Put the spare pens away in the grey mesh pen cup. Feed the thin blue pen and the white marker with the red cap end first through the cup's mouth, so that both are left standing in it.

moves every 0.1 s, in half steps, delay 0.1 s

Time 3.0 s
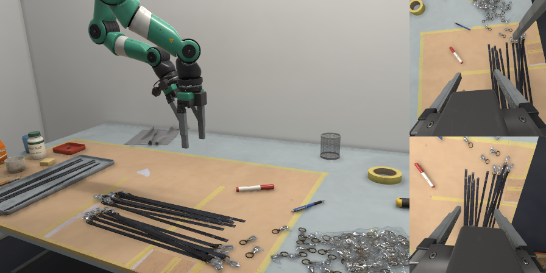C517 R488581510500600500451500413080e445477505 L487580554542588476451500413080e413502596

hold
R513498492501502496500 L503502500498500499500
R531494481501506488500 L506508502494498498500
R559486464501512481500e489518475 L518516503484494491500
R582476446503516472500e478530466 L531522505476488482500
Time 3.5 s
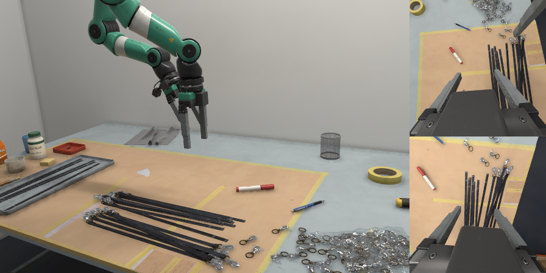C517 R492580508505600500449503414080e445477503 L488581554543586474452498413080e412502595

R591468430502518467500e465544460 L541524508470482473500
R594460420500520463500e468536459 L546520512471476469500
R588452414498520462500e467534461 L546516519474470468500
R581446410498520462500 L543512522478466469500
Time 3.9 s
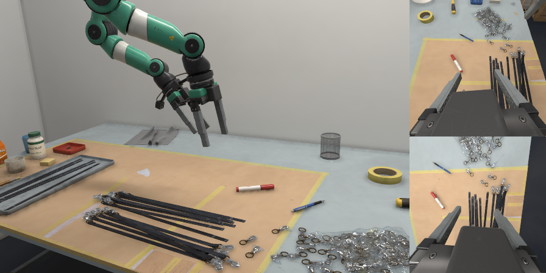C517 R505575497521598500442513420080e441482498 L494585555557575466459490409080e412503592

R566448417498518466500 L536508522483466473500
R548456431497516473500 L523506522488472479500
R535464446498512479500 L515504521493476485500
R527468453497510483500e483514485 L513502519496478489500e516504509
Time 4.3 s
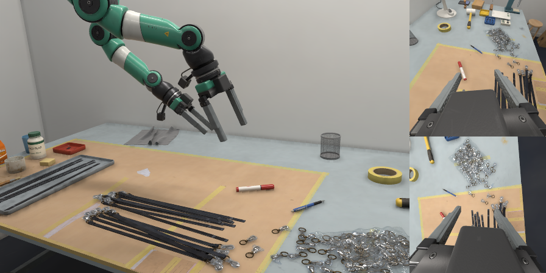C517 R516567484538592496437523425080e437486493 L500586558572563471474486404080e415503591

R526466452497510483500 L514498515496478489500e515506513
R527456436497512478500 L515494521496472489500e513514522
R530436418496516472500 L514484525498464489462
R530424405494518468500 L513476529499456492500
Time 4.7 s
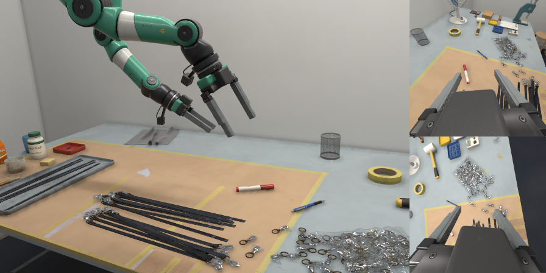C517 R521559474550586492436530430080e433489489 L502585562581556482489484402080e418504594

R523418401492520467500 L506468529500452497500
R516416400492520467500 L497458528502450504500
R508412402490518466500 L485450524503450512500
R500410403489518467500 L472442521503452520500
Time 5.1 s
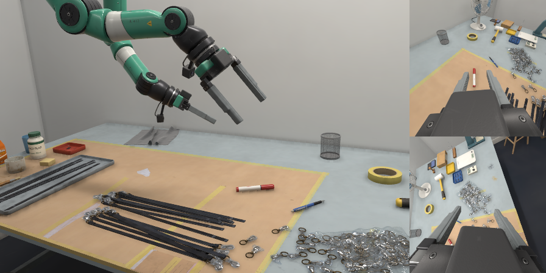C517 R524545457564575482435540436080e427493485 L503578566583555504515485402042e423504599

R490408406488518469500 L463436520502454524500
R483404408488518469500 L455428521501458528500
R477404413489518472500 L449420522501460533500
R470406419489518472500 L443412523500464534500
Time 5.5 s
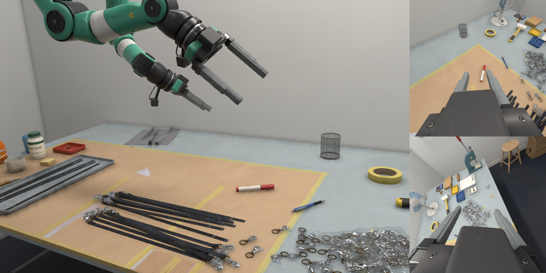C517 R523531444572563472436547439080e422495483 L497568569572565522538489408042e424504602

R470412426489516475500 L444410526498466536500
R471430441488514479500 L447414528497472530500
R476446458492510484500 L454426528497476525500
R485470477 L470450520498484516500
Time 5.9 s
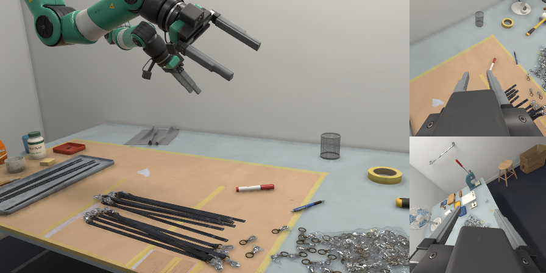C517 R518518432577551462438551441080e417498482 L488554573553578532554497416042e423503603

L486474512
hold
hold
hold
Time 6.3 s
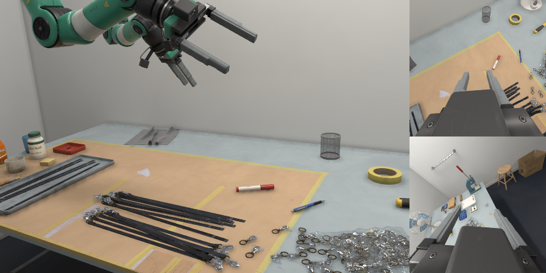C517 R516515430578548460438553442080e415498482 L485549575547581534559500419042e422503602

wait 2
B500501499
B500505492
B499514479
B499524464
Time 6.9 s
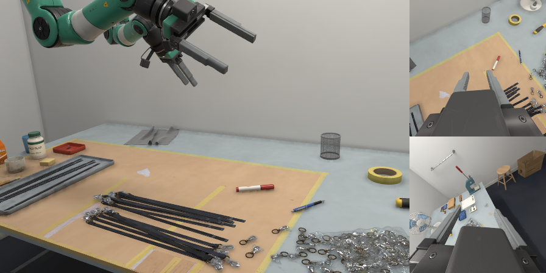C517 R515515430578548459437553443080e415498482 L486549575548581534558500418042e423503603

B499533450
B500539439
B500545431
B501548426
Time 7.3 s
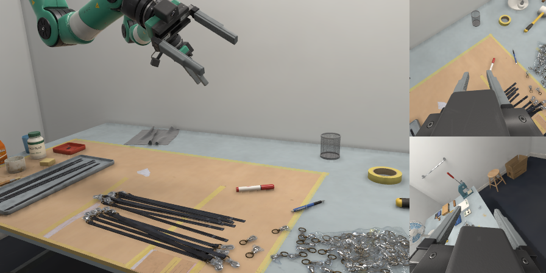C517 R504515427571548448429553453080e413498493 L497549575552581526545500411042e437503611

B501550423
B501549423
B500547427
L500500500 B500542434
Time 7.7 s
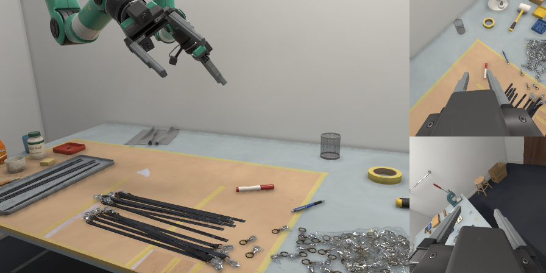C517 R488515427558548434421553469080e414498510 L514549572557581514524500403042e463503620

B500536444
B500529456
B499520469
B499510483
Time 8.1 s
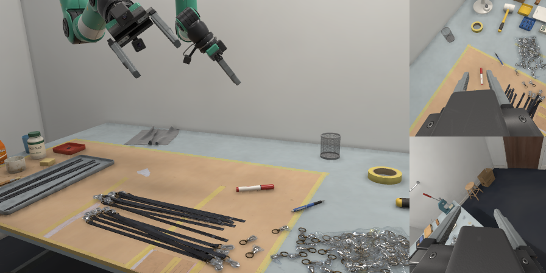C517 R478515428547548426417553482080e417498523 L525549569558581505509500400042e483503624

hold
hold
hold
hold
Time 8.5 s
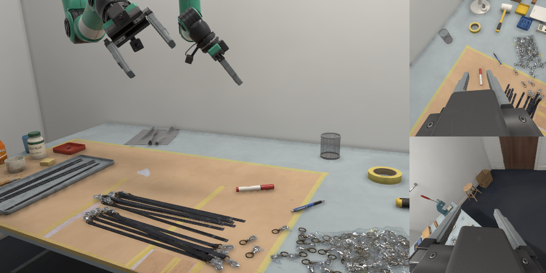C517 R476515428545548425417553483080e417498526 L526549568558581504507500400042e487503624

hold
R500502500 L500502500
R500508500e500508500 L500508500e500508500
R500516500e500516500 L500516500e500516500
R500526500e500528500 L500526500e500528500
R500536500e500536500 L500534500e500536500
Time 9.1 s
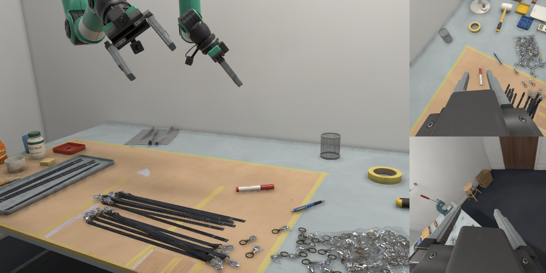C517 R476517428545548425417553483080e417499526 L526551568558581504507500400042e487504624

R500544500e500546500 L500544500e500546500
R500554500e500552500 L500554500e500552500
R500562500e499556502 L500562500e500554500
R500568500e499556502 L500568500e500554500
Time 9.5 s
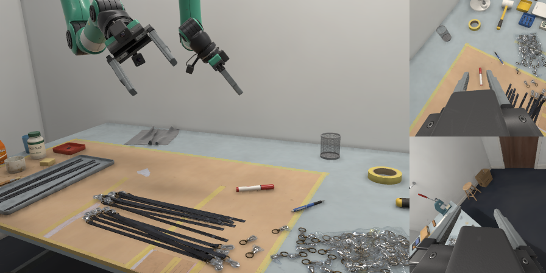C517 R476524428545548425417553483080e417506526 L526559568558581504507500400042e487511624

R500562500e499556502 L500562500e500554500
R500560500e499556502 L500560500e500554500
R500554500e500556500 L500556500e500554500
R500556500e500556500 L500556500e500554500
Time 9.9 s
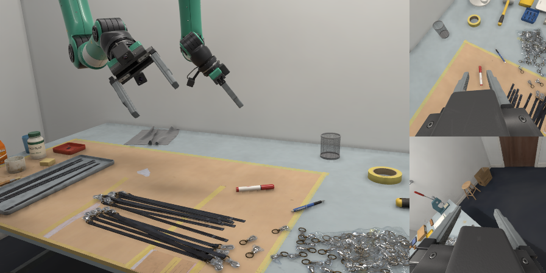C517 R476536428545548425417553483080e417518526 L526570568559581504507500400042e487522624

R500552500e500554500 L500552500e500554500
R500554500e500554500 L500552500e500554500
R500552500e500554500 L500552500e500554500
R500554500e500554500 L500554500e500554500
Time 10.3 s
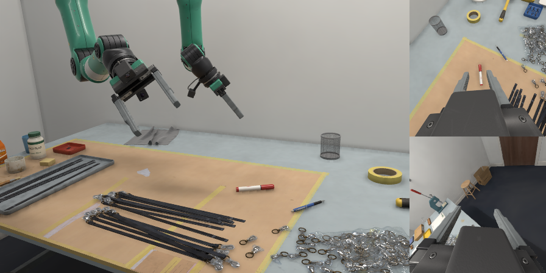C517 R476545428545548425417553483080e417527526 L526579568558581504507500400042e487531624

R500554500e500554500 L500554500e500554500
R500552500e500554500 L500552500e500554500
R500552500e500554500 L500552500e500554500
R500554500e500554500 L500554500e500554500
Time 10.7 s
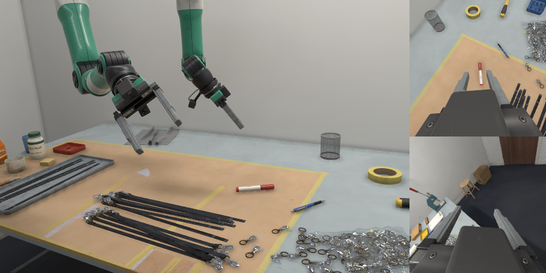C517 R476554428545548425417553483080e417536526 L526588568558581504507500400042e487540624

R500554500e500554500 L500554500e500554500
R500554500e500554500 L500554500e500554500
R500554500e500554500 L500554500e500554500
R500554500e500554500 L500554500e500554500
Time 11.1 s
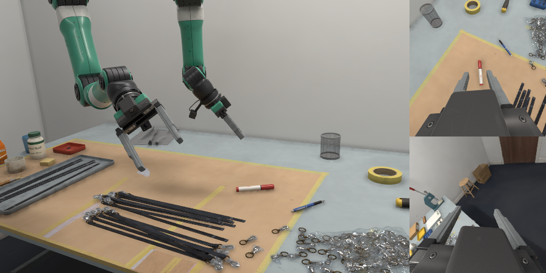C517 R476562428545548425417553483080e417542526 L526596568558581504507500400042e487547624

R500552500e500554500 L500552500e500554500
R500554500e500554500 L500554500e500554500
R500554500e500554500 L500554500e500554500
R500556500e500554500 L500556500e500554500
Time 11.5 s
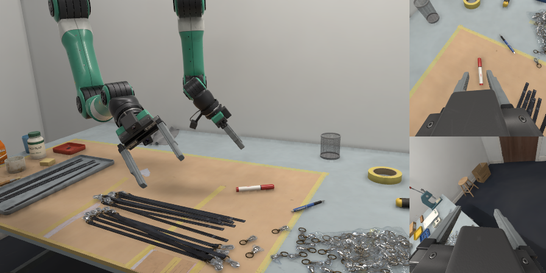C517 R476572428545548425417553483080e417553526 L526606568558581504507500400042e487558624

R500554500e500554500 L500554500e500554500
R500554500e500554500 L500554500e500554500
R500552500e500554500 L500552500e500554500
R500552500e500554500 L500552500e500554500
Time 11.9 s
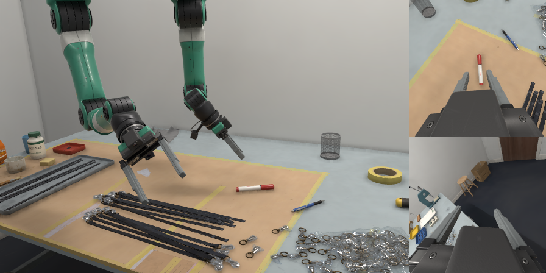C517 R476580428545548425417553483080e417560526 L526614568558581504507500400042e487565624

R500554500e500554500 L500554500e500554500
R500554500e500554500 L500554500e500554500
R500554500e500554500 L500554500e500554500
R500552500e500554500 L500552500e500554500
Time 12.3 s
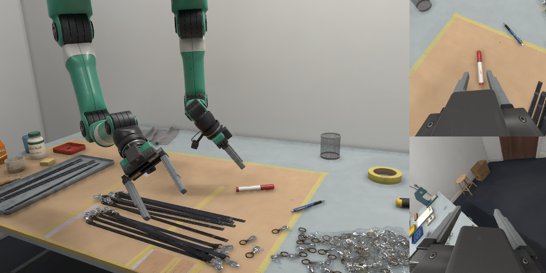C517 R476589428545548425417553483080e417571526 L526624568558581504507500400042e487576624

R500548500e500554500 L500548500e500554500
R500542500e501554498 L500542500e500554500
R500532500e501544498 L500532500e500544500
R500524500e501530498 L500522500e500530500
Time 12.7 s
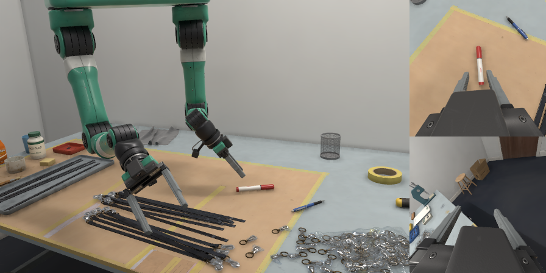C517 R476597428545548425417553483080e417580526 L526631568558581504507500400042e487585624

L500512500
hold
hold
hold
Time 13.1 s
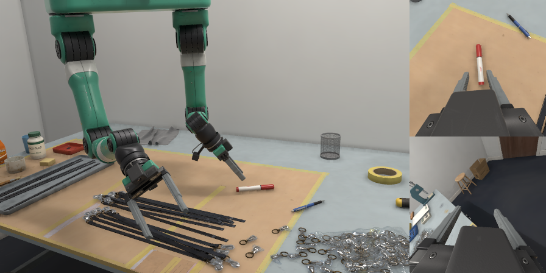C517 R476598428545548425417553483080e417582526 L526632568558581504507500400042e487586624

L498516493
L497530488
L497544488
L499550492500502500500
L500548497
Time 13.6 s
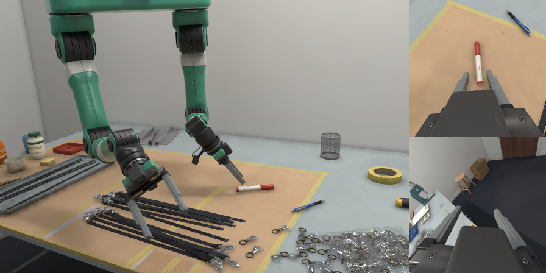C517 R476598428545548425417553483080e417582526 L526636566559581504507500400042e487587623

L500540500
L497528500
L498518499
L498510499
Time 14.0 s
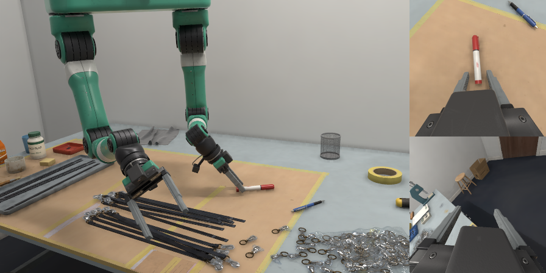C517 R476598428545548425417553483080e417582526 L525643566559581504507500400042e487587623

L500506500
hold
hold
hold
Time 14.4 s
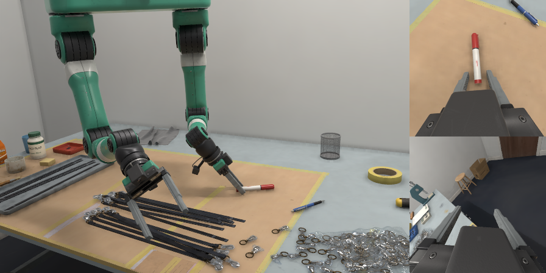C517 R476598428545548425417553483080e417582526 L525644566559581504506500400042e487587623

L500500500500500500497
L500500500500500500497
L500500500500500500497
L500500500500500500497
L500500500500500500497
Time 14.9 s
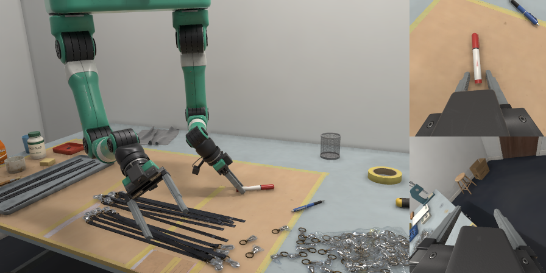C517 R476598428545548425417553483080e417582526 L525644566559581504506500400038e487587623

L500500500500500500497
L500500500500500500497
L500500500500500500497
L500500500500500500497
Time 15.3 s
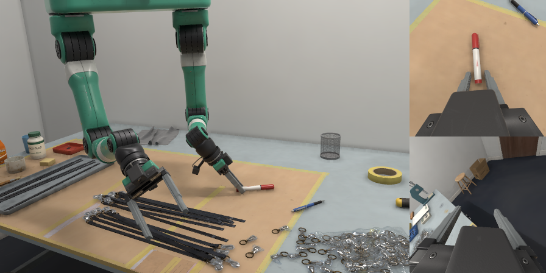C517 R476598428545548425417553483080e417582526 L525644566559581504506500400032e487587623

L500500500500500500497
L500500500500500500497
L500500500500500500497
L500500500500500500497
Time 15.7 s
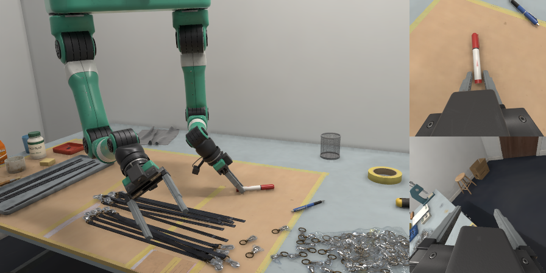C517 R476598428545548425417553483080e417582526 L525644566559581504506500400024e487587623

L500500500500500500497
L500500500500500500497
L500500500500500500497
L500500500500500500497
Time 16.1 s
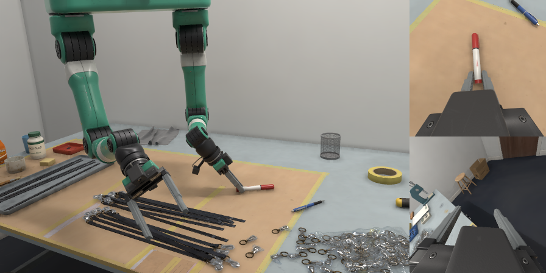C517 R476598428545548425417553483080e417582526 L525644566559581504506500400020e487587623

L500500500500500500497
L500500500500500500497
hold
L500498500500500500497
L500490500500498500497
L503474500498496499497
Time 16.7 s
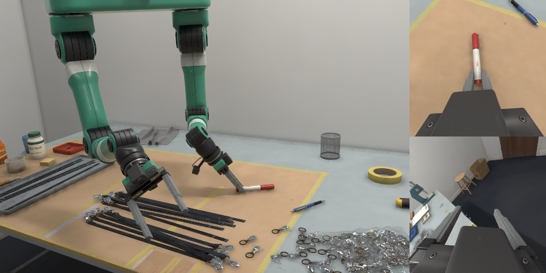C517 R476598428545548425417553483080e417582526 L525644566559581504507500400016e487587623

L510448500494488498497
L522424501488480493497
L532414504482468491497
L540418507478462489497
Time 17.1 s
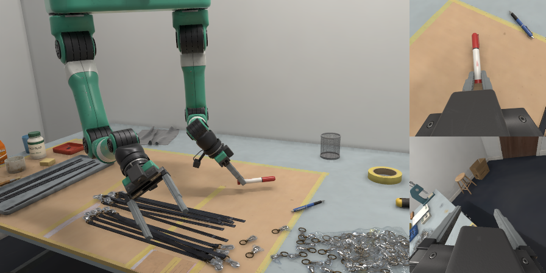C517 R476598428545548425417553483080e417582526 L528634566560580505516494401016e486587622

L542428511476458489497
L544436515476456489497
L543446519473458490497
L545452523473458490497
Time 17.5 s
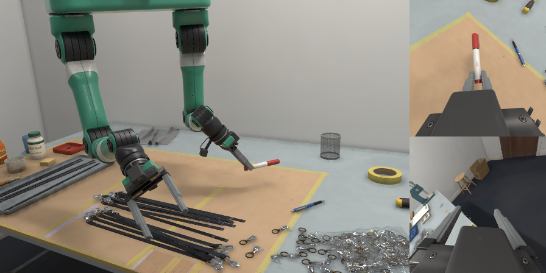C517 R476598428545548425417553483080e417582526 L535622568562578508538479410016e484588619

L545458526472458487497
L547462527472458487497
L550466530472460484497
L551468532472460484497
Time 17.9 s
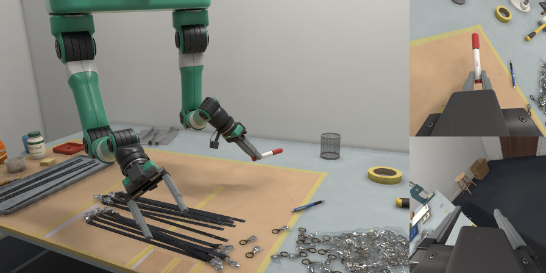C517 R476598428545548425417553483080e417582526 L543616572565575511556462426016e482588618

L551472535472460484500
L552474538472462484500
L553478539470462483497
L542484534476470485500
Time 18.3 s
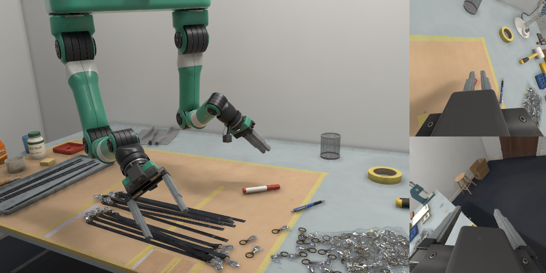C517 R476598428545548425417553483080e417582526 L550612578568572513566449445010e480588617

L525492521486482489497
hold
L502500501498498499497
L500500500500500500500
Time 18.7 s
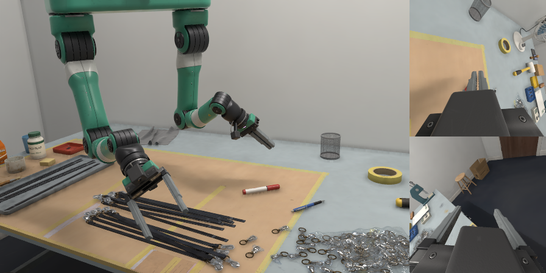C517 R476598428545548425417553483080e417582526 L554610581570569515568440457000e477587617

hold
hold
L494506495506506502500
L487512488512512504500
L477522478520520507500
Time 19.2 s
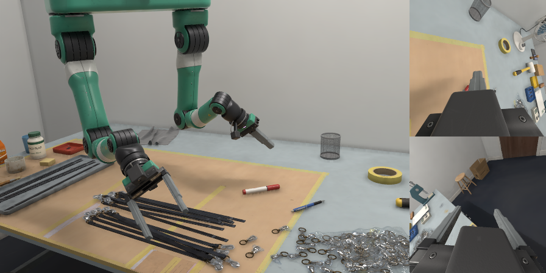C517 R476598428545548425417553483080e417582526 L554611581570570515568441456000e477587617

L470528470527526507500
L463532466530530510500
L460536463534532510500
L460536463534534510500
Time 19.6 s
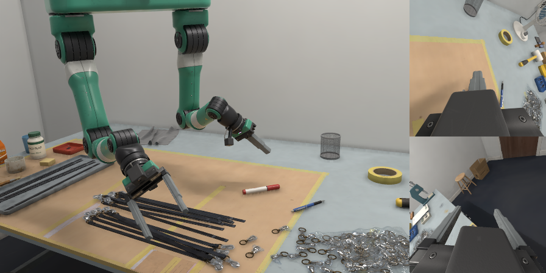C517 R476598428545548425417553483080e417582526 L549615576569570515562452438000e481588618

L460536463534534510540
L459534465532534511540
L457534464532534511540
L457534464532534511537
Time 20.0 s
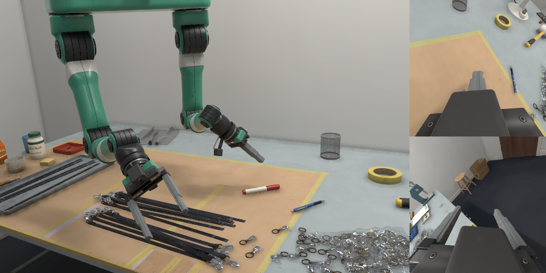C517 R476598428545548425417553483080e417582526 L542621570569571516550470419012e484588616

L457534464534534510500
L458534466533532509500
L459532468530530510500
L466526475524524508500
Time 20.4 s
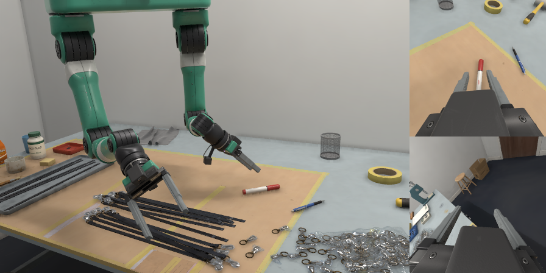C517 R476598428545548425417553483080e417582526 L536626565568571516536486408042e486589613

L474520481520518507500
L484512488512512504500
hold
hold
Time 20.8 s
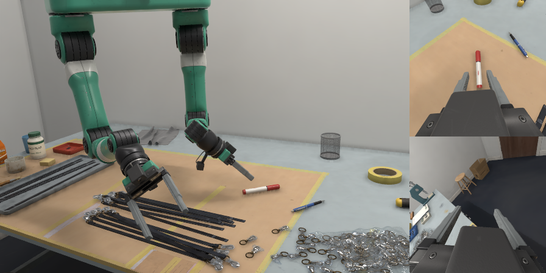C517 R476598428545548425417553483080e417582526 L531630561568572517525500403042e487589609

hold
hold
L500516500
L500534500
L500552500
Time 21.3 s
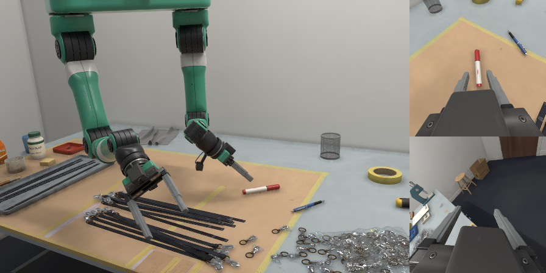C517 R476598428545548425417553483080e417582526 L531631561568572517524500403042e487589609

L500558500499502502500
L500554500
L500544500
L500532500
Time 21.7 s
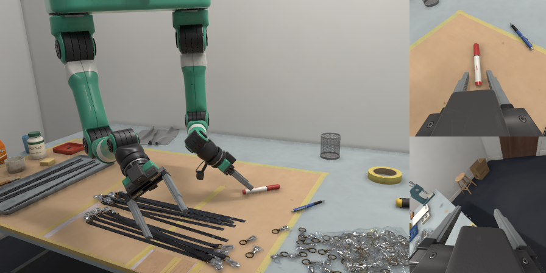C517 R476598428545548425417553483080e417582526 L531640561567572516523500403042e487589609

L498520499
hold
hold
hold
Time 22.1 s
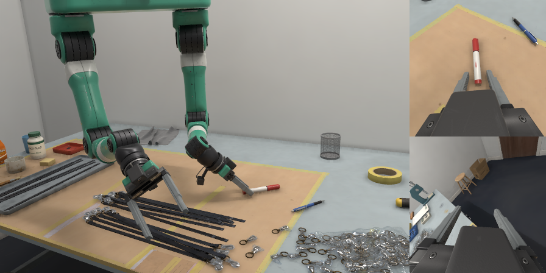C517 R476598428545548425417553483080e417582526 L531644561567572516523500403042e487589609

L500500500500500500497
L500500500500500500497
L500500500500500500497
L500500500500500500497
hold
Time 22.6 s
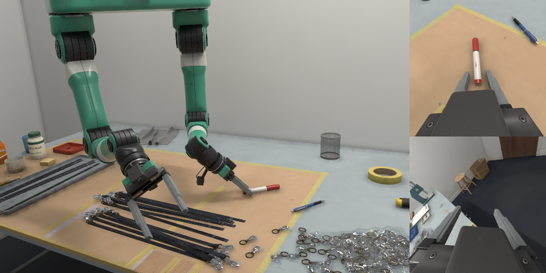C517 R476598428545548425417553483080e417582526 L531644561567572516523500403037e487589609

L500500500500500500497
hold
L500500500500500500497
hold
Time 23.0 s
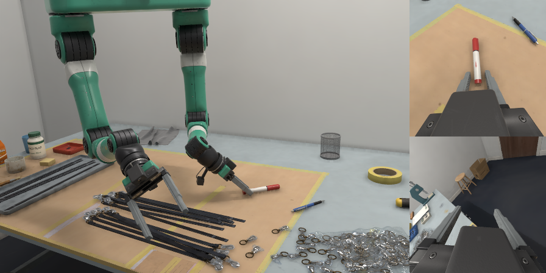C517 R476598428545548425417553483080e417582526 L531644561567572516523500403031e487589609

L500500500500500500497
hold
L500500500500500500497
hold
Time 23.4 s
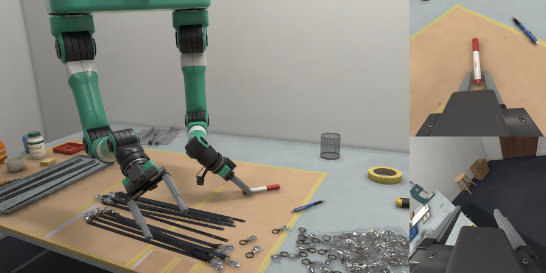C517 R476598428545548425417553483080e417582526 L531644561567572516523500403025e487589609

L500500500500500500497
hold
L500500500500500500497
hold
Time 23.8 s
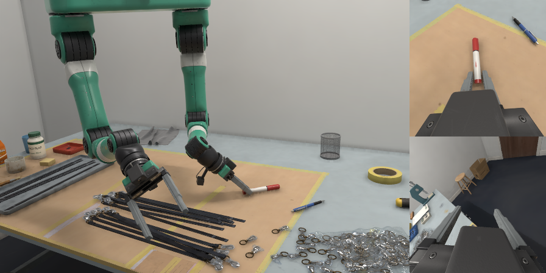C517 R476598428545548425417553483080e417582526 L531644561567572516523500403019e487589609

L500500500500500500497
hold
L500500500500500500497
hold
L500500500500500500497
L500498500500500500497
L502490501500500500497
L503476502498498499497
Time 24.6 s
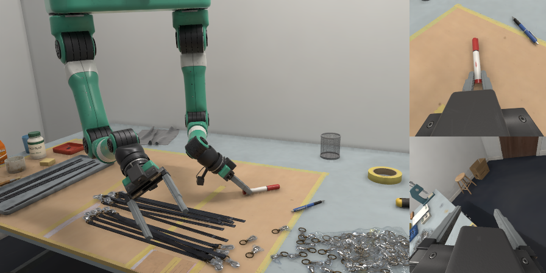C517 R476598428545548425417553483080e417582526 L531644561567572516523500403016e487589609

L508450506492490497497
L517428510486482495497
L528420516479472492497
L535422523476468489497
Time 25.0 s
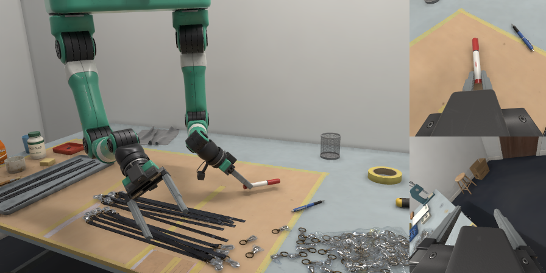C517 R476598428545548425417553483080e417582526 L532637561567572516527496404016e487589610

L539432528472464487497
L542438531472462487500
L544446535471462486497
L546452536472462484497
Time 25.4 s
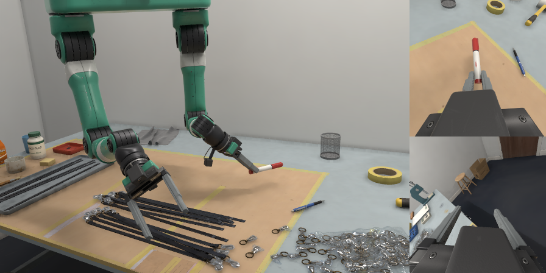C517 R476598428545548425417553483080e417582526 L538625565568571518544480412016e486589612

L547458537472464484497
L549462538473464483497
L550466540473464483497
L551470542474464481497
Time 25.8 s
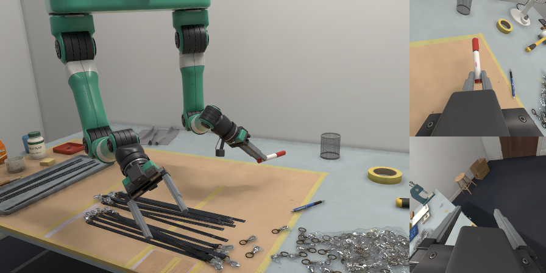C517 R476598428545548425417553483080e417582526 L547617572570569522560461431016e484589613

L552474544474462481497
L555476543474462481497
L555478543474462481497
L555480543473464483500
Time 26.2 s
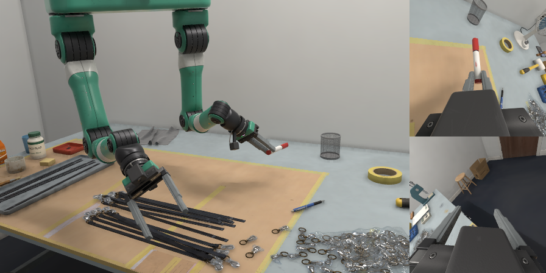C517 R476598428545548425417553483080e417582526 L554613578571566526568447449016e483589612

L554480542473464483497
L553482539475462484497
L553482539475462484497
L552482538475462484500
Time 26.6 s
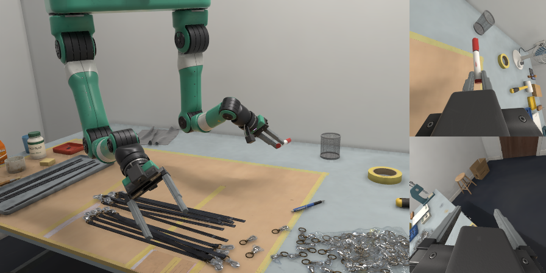C517 R476598428545548425417553483080e417582526 L563610585571563531571434473016e483589609

L550480540475462484500
L549480538473462485497
L550480537473462485497
L550480537473462485500
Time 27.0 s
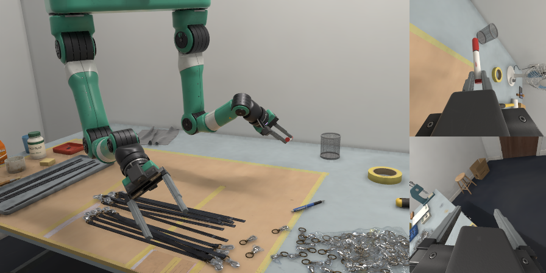C517 R476598428545548425417553483080e417582526 L572607592569563537568426499016e486589604

L549480538475462484500
L549478538475462484497
L549478538475462484497
L549480538475462484497
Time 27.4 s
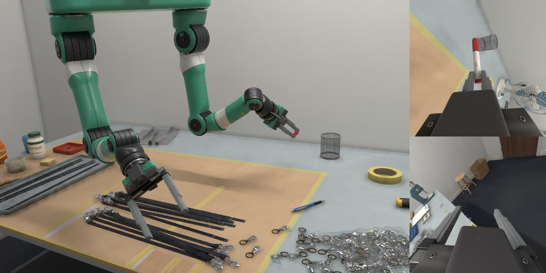C517 R476598428545548425417553483080e417582526 L580604598565563542559423525016e493589599

L548480540473462483500
L549480541473462483497
L549478541473464483497
L551478542473464483500
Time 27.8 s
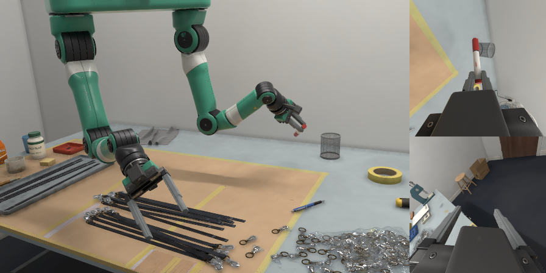C517 R476598428545548425417553483080e417582526 L589600605561564547541424551016e504587596

L551480542473464483497
L551480542473464483497
L551480542474464481497
L551480542474464481497
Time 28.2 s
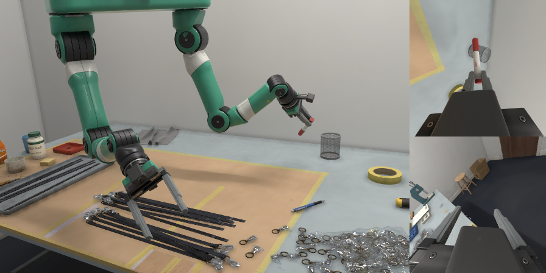C517 R476598428545548425417553483080e417582526 L597597612557566549524430567016e511585595

L551480545474464481497
L553480546473464483497
L553482546473464483497
L552482548473464483500
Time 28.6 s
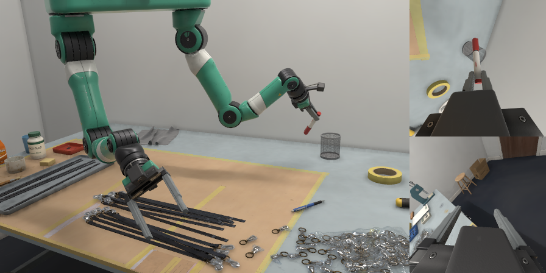C517 R476598428545548425417553483080e417582526 L605594619554568550502440580016e521581596

L548484546474466481497
L545486543476468482497
L538488536479474485497
L529492529484480488497
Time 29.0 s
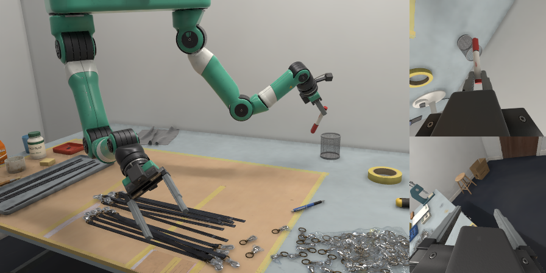C517 R476598428545548425417553483080e417582526 L614591627550570550477455586016e532575600

L515496516490488493497
L507498508495496496497
L502500501498500499497
L500498500500500500497
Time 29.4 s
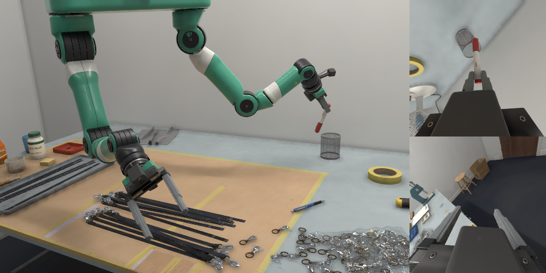C517 R476598428545548425417553483080e417582526 L617591630550571549470461587016e534574601

L500500500500500500497
L500500500500500500497
L505498504498498499497
L512496511495492496497
L523494522488484493497
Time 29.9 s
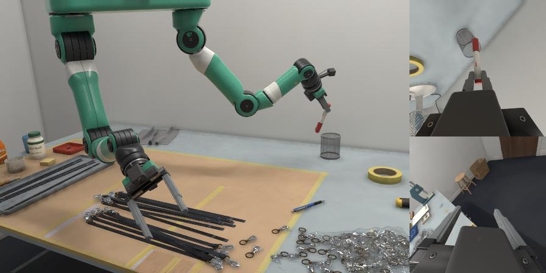C517 R476598428545548425417553483080e417582526 L618590631550571549468462587016e534573601

L535492533481476489500
L541490542476470485500
L544490548475468484500
L543496546472466484500
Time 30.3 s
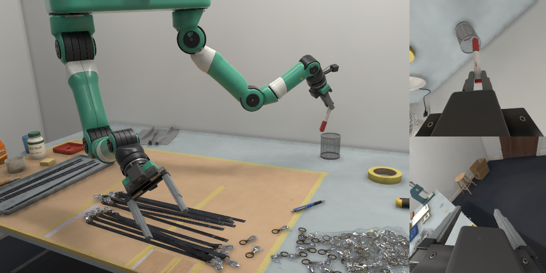C517 R476598428545548425417553483080e417582526 L623589636547574548455473585016e539570603

L543504546472466484500
L536524539473470485500
L529550531479474487500
L517578520484482491500
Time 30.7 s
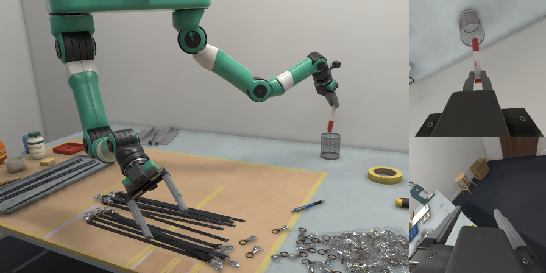C517 R476598428546548425417553483080e417582526 L631592644545577545437492577016e546562609

L507600510
L500604503497498498497
L498594499498500499497
L497576498500502500497
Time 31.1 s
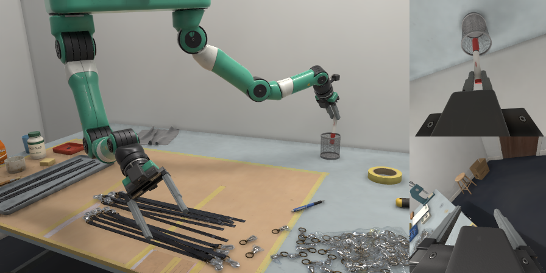C517 R476598428545548425417553483080e417582526 L632606645544578544433496574016e545562610

L498558499500502500497
L498540499500500500497
L500526500500500500497
L501514498500500500518
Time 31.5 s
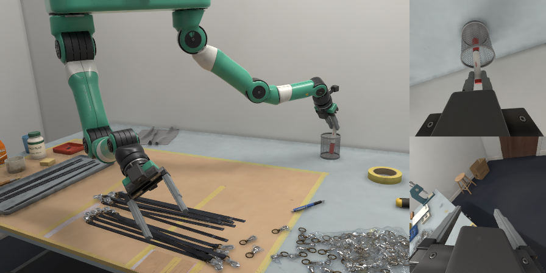C517 R476598428545548425417553483080e417582526 L631616645544578544433496574016e544564610

L501508498
hold
hold
hold
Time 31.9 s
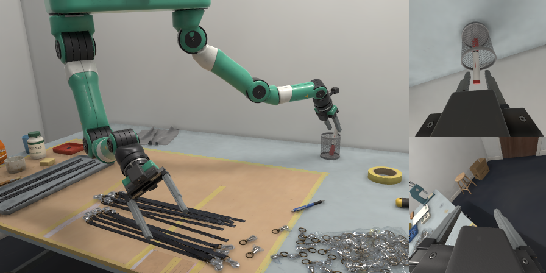C517 R476598428545548425417553483080e417582526 L631617645544578544433496574034e544563610

hold
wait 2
L498490499
L495476494
L483456475
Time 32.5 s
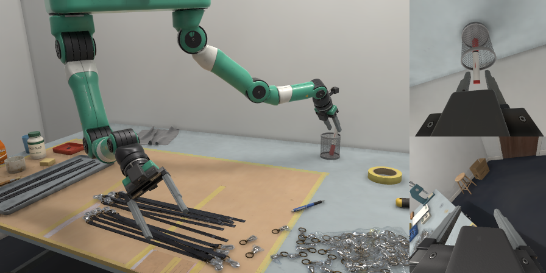C517 R476598428545548425417553483080e417582526 L631616645544578544433496574034e544564610

L472444454499502502500
L457446424499504504500
L446458401497506508500
L438476385497506508500
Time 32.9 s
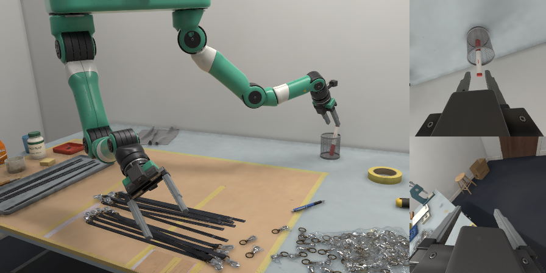C517 R476598428545548425417553483080e417582526 L625607634544579542435496576034e539569605

L433492379496506509500
L430504376497504510500
L430510376497504510500
L430516376496504509500
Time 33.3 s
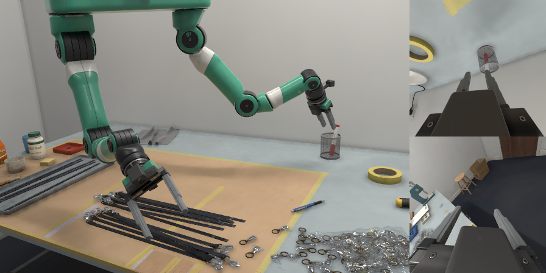C517 R476598428545548425417553483080e417582526 L616606617542582540437494578034e534573599

L430520376496504509500
L428524378496504509500
L431528377496504509503
L431532377496504509500
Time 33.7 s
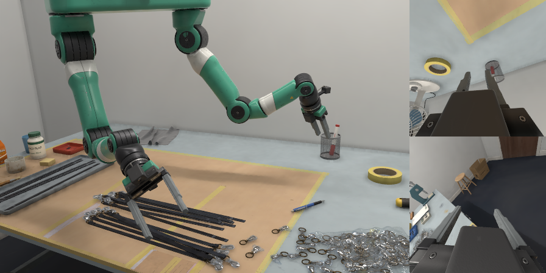C517 R476598428545548425417553483080e417582526 L603610594539584537440493580034e526578589

L434534377497504508500
L436536378497506508500
L436538378496506505500
L434536380496508505500
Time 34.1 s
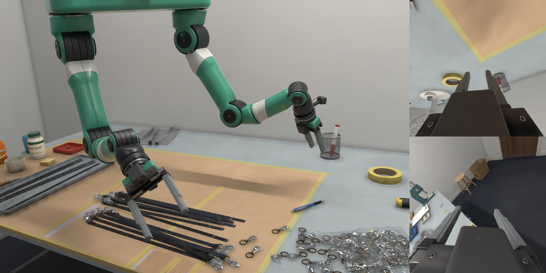C517 R476598428545548425417553483080e417582526 L592615574537586535443492582037e521579582

L433536379496508502500
L434536380496508502500
L436536378496510499500
L437536379494510498500
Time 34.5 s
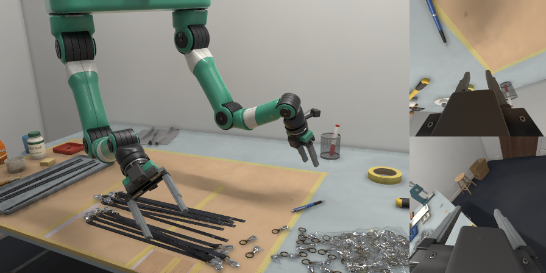C517 R476598428545548425417553483080e417582526 L582620557537587532446492584037e517579577

L437538379492510497500
L437540384491510498500
L439538391490510497500
L448530412490508500500
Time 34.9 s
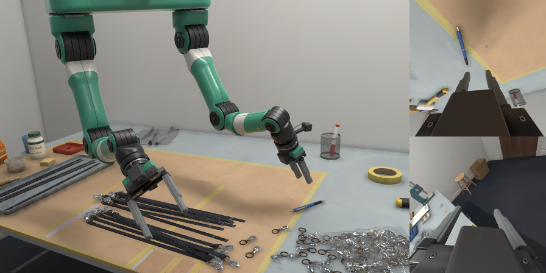C517 R476598428545548425417553483080e417582526 L571627535541587526451497587037e511576567

L459524435493506500500
L477514461494504501500
hold
hold
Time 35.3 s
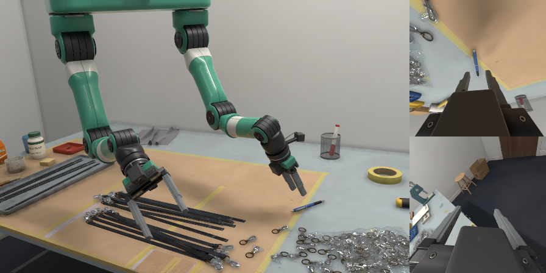C517 R476598428545548425417553483080e417582526 L566630527542588522454500589037e510575564

hold
hold
L498516499500498500500
L498534496
L498552493500496500500
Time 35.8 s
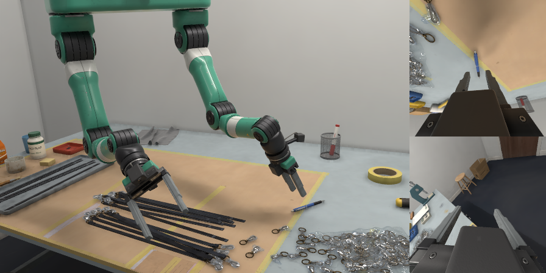C517 R476598428545548425417553483080e417582526 L566631526542588522454500589037e510575564

L499558494
L500554497
L498544499
L498530499
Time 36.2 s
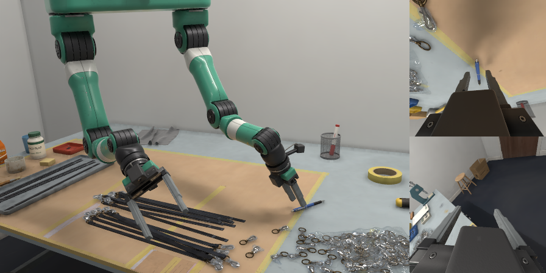C517 R476598428545548425417553483080e417582526 L565641526541588523452500588037e511573562

L498520499
hold
hold
hold
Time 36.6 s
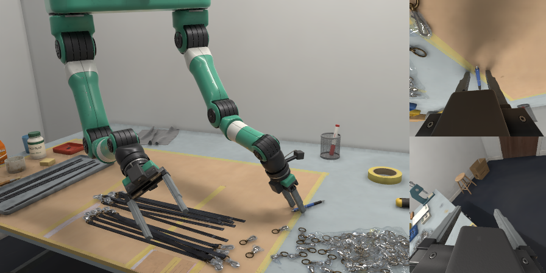C517 R476598428545548425417553483080e417582526 L565644525541588523452500588037e511573561

hold
L500500500500500500497
L500500500500500500497
L500500500500500500497
L501500498500500500497
L500500500500500500497
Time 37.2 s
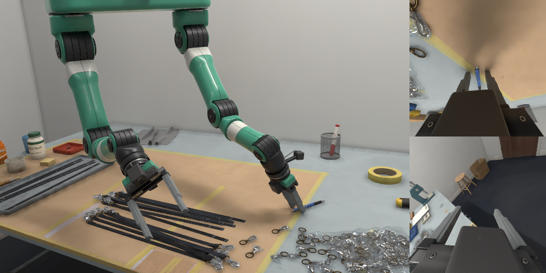C517 R476598428545548425417553483080e417582526 L565644525541588522452500588034e511573561

L500500500500500500497
L500500500500500500497
L500500500500500500497
L500500500500500500497
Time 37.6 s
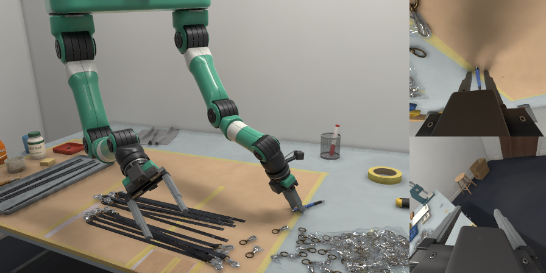C517 R476598428545548425417553483080e417582526 L565644525541588522452500588028e511573561

L500500500500500500497
L500500500500500500497
L500500500500500500497
L500500500500500500497
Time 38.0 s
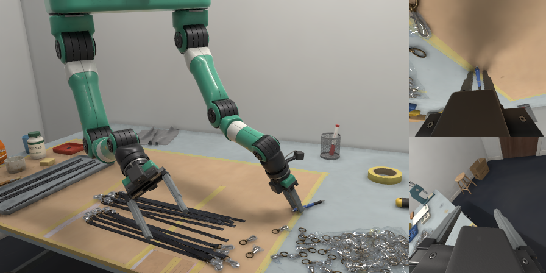C517 R476598428545548425417553483080e417582526 L565644525541588523452500588022e511573561

L500500500500500500497
L500500500500500500497
L500500500500500500497
L500500500500500500497
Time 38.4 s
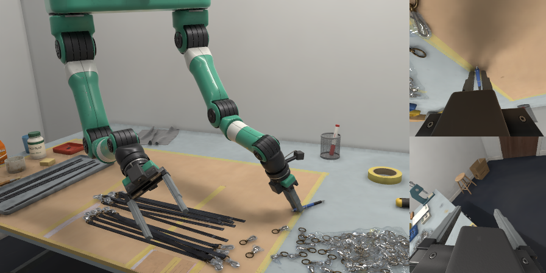C517 R476598428545548425417553483080e417582526 L565644525541588523452500588016e511573561

L500500500500500500497
L500500500500500500497
L500500500500500500497
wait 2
L500498500
L502488501
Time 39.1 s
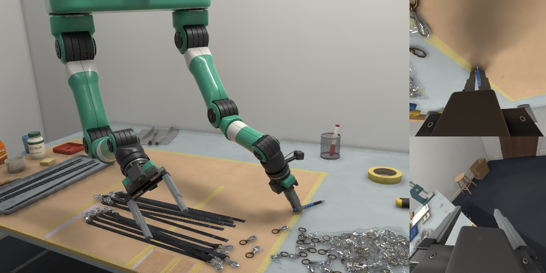C517 R476598428545548425417553483080e417582526 L565644525541588523452500588011e511573561

L503474502500502500500
L506448509503508500500
L509422519507514500500
L513412529513526502500
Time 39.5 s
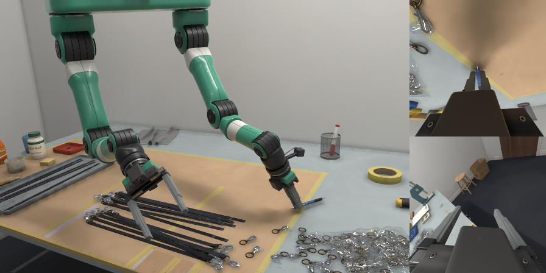C517 R476598428545548425417553483080e417582526 L566640526542588522453500588011e510574563

L516416536518534503500
L516430542523540502500
L518438543526542502500
L520446547527542500500
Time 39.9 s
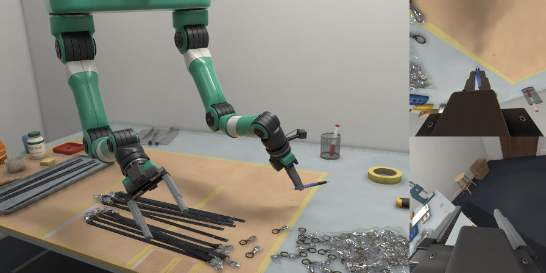C517 R476598428545548425417553483080e417582526 L568625532545587522472491596011e509578568

L522448548527540500500
L524452552529540501500
L524454552530540503500
L526456556530538503500
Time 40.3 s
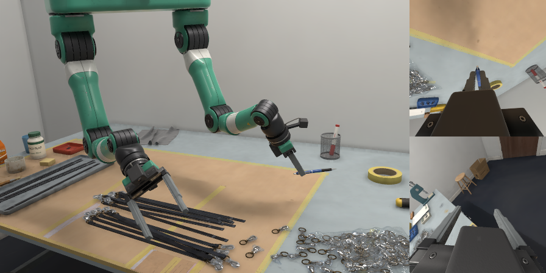C517 R476598428545548425417553483080e417582526 L572617540550583523495476597011e508580572

L527458557530538503500
L527460562532538504500
L530460564533536502500
L530462567535536503500
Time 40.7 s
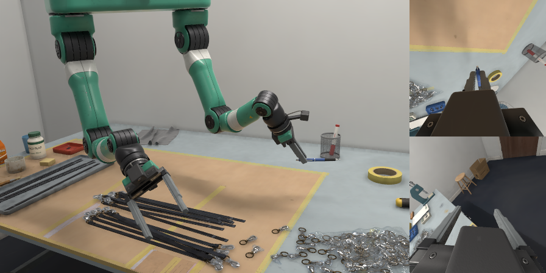C517 R476598428545548425417553483080e417582526 L575611548553581526514462591011e508581575

L532464568535534503500
L531466570536534504500
L532466571536532504500
L531468573538532506500
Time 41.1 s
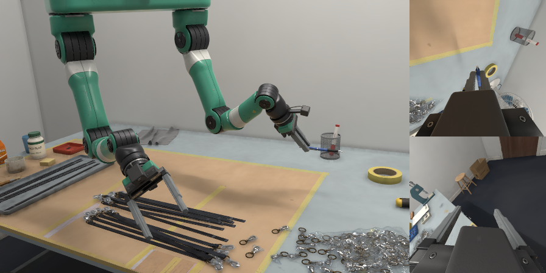C517 R476598428545548425417553483080e417582526 L581604560558576530535444575011e509583580

L533470574538532506500
L534472575538530508500
L533472576540528510500
L533474576540528510500
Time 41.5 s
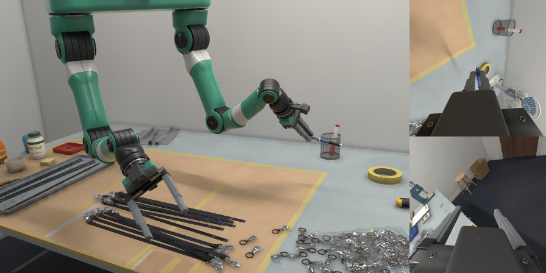C517 R476598428545548425417553483080e417582526 L587599573561571535549432554011e510584584

L533476576540528510500
L535478578540526510500
L536478576542524511500
L536480576542524514500
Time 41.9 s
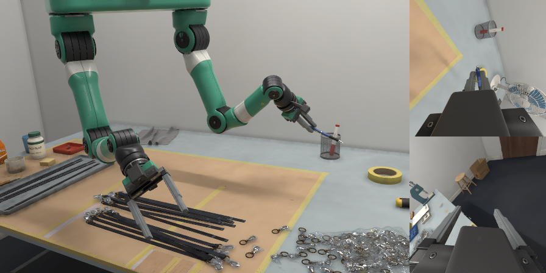C517 R476598428545548425417553483080e417582526 L592596584562567540559426532011e510584587

L534480575542524514500
L533482576541522515500
L533484576541520515500
L531484575543520516500
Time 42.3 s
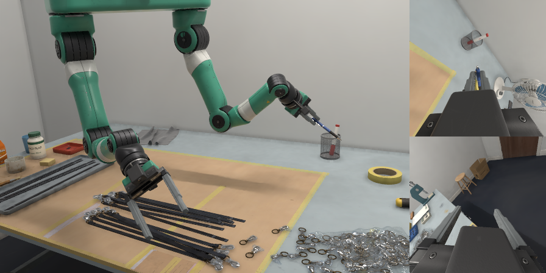C517 R476598428545548425417553483080e417582526 L598592596563562547567426506011e512584590

L533484574543520516500
L531486573541518518500
L532490571540516520500
L532490571542516521500
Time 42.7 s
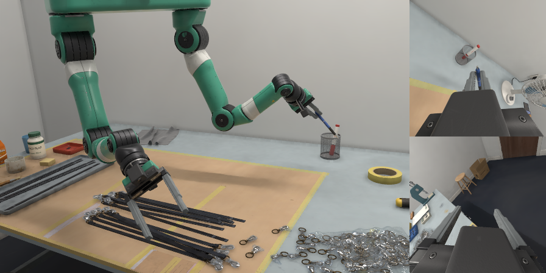C517 R476598428545548425417553483080e417582526 L604590610563555555574436478011e515584593

L531492570541514522500
L529492569542514524500
L530492567539512524500
L529494566541512525500
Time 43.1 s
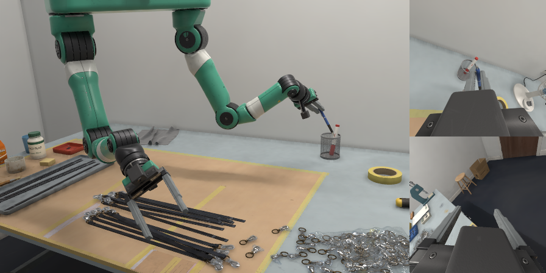C517 R476598428545548425417553483080e417582526 L608589620561550561578451461011e518583595

L529496566541512525500
L529498569538510526500
L531500573534508525500
L531500570524506518500
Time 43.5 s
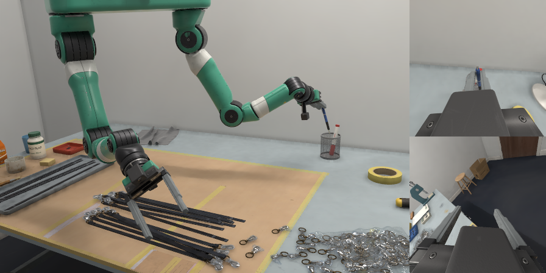C517 R476598428545548425417553483080e417582526 L613588631559544568581474447011e521581597

L526500559514504511500
L517500537
L509500519
hold
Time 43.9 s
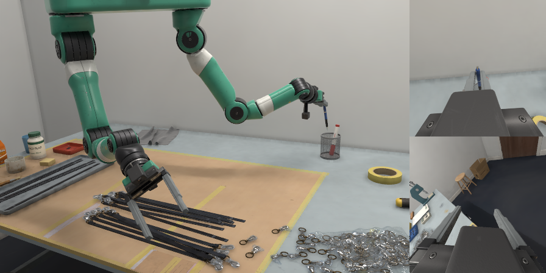C517 R476598428545548425417553483080e417582526 L618588642557541571581487443011e525579600

hold
hold
L500506503497500500500
L501518506494500501500
L501546506
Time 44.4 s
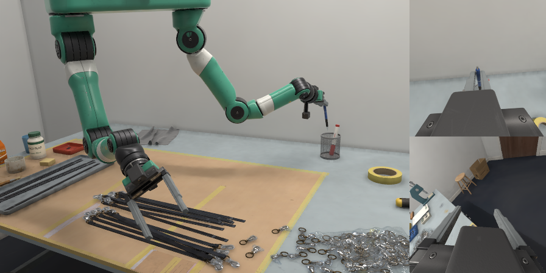C517 R476598428545548425417553483080e417582526 L618588643557542571581487443011e525579600

L501574506496500499500
L500596503
L500604500
L501596498
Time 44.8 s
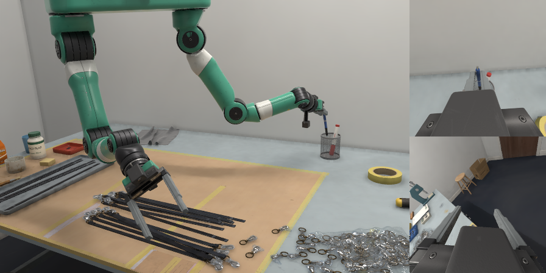C517 R476598428545548425417553483080e417582526 L619602643557543570581485443011e523581601

L501582498
L501562498
L500546500
L500530500
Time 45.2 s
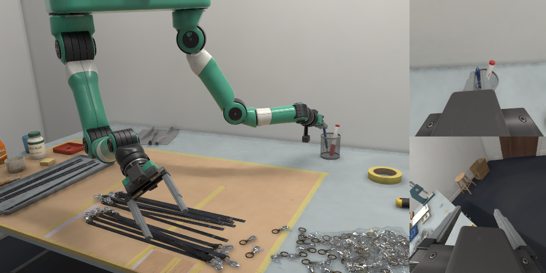C517 R476598428545548425417553483080e417582526 L619613643557543570581485443011e523581601

L500520500500500500515
hold
hold
hold
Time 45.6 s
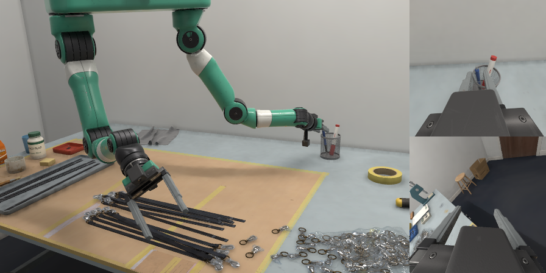C517 R476598428545548425417553483080e417582526 L619617643557543570581485443026e524580601

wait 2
L498492499
L495482494
L489462487
L486444482
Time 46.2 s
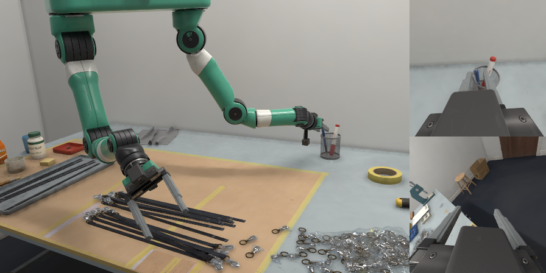C517 R476598428545548425417553483080e417582526 L618615643557543570581485443026e523580601

L481420476
L479406472500500500540
L475400469500500500540
L475402469500500500540
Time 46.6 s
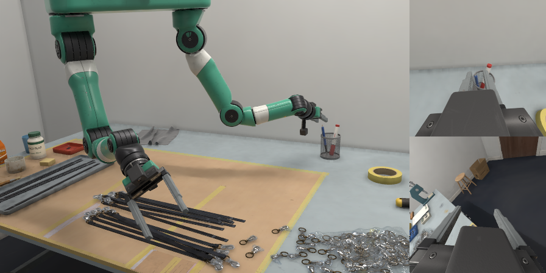C517 R476598428545548425417553483080e417582526 L615602639557543570581485443026e520582600

L479418475500498500540
L484438481500498500538
L493464490
hold
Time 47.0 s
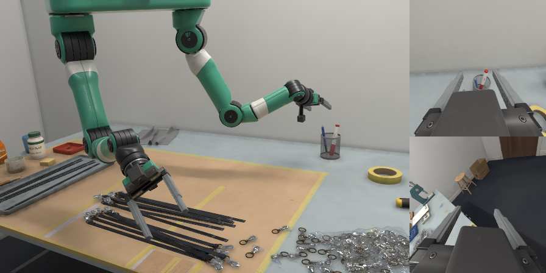C517 R476598428545548425417553483080e417582526 L612589634557544570581485443080e520582598

L500494500
hold
hold
hold
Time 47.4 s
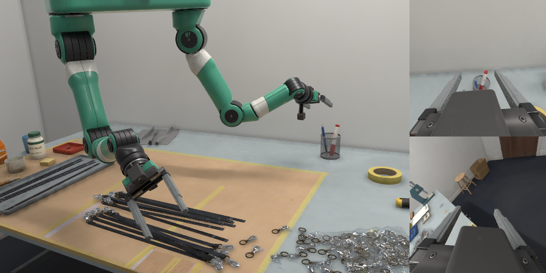C517 R476598428545548425417553483080e417582526 L612588634557543570581485443080e521582598

hold
hold
hold
hold
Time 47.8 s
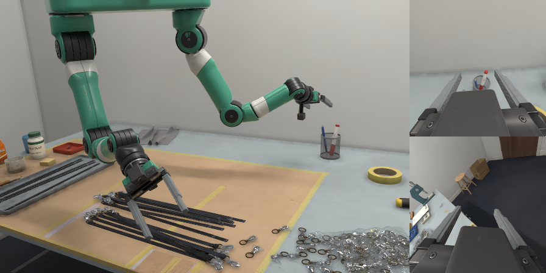C517 R476598428545548425417553483080e417582526 L612588634557543570581485443080e521582598

hold
hold
hold
hold
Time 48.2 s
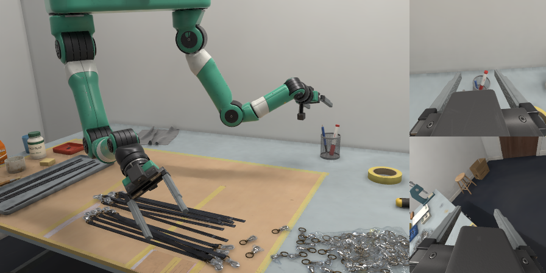C517 R476598428545548425417553483080e417582526 L612588634557543570581485443080e521582598

done
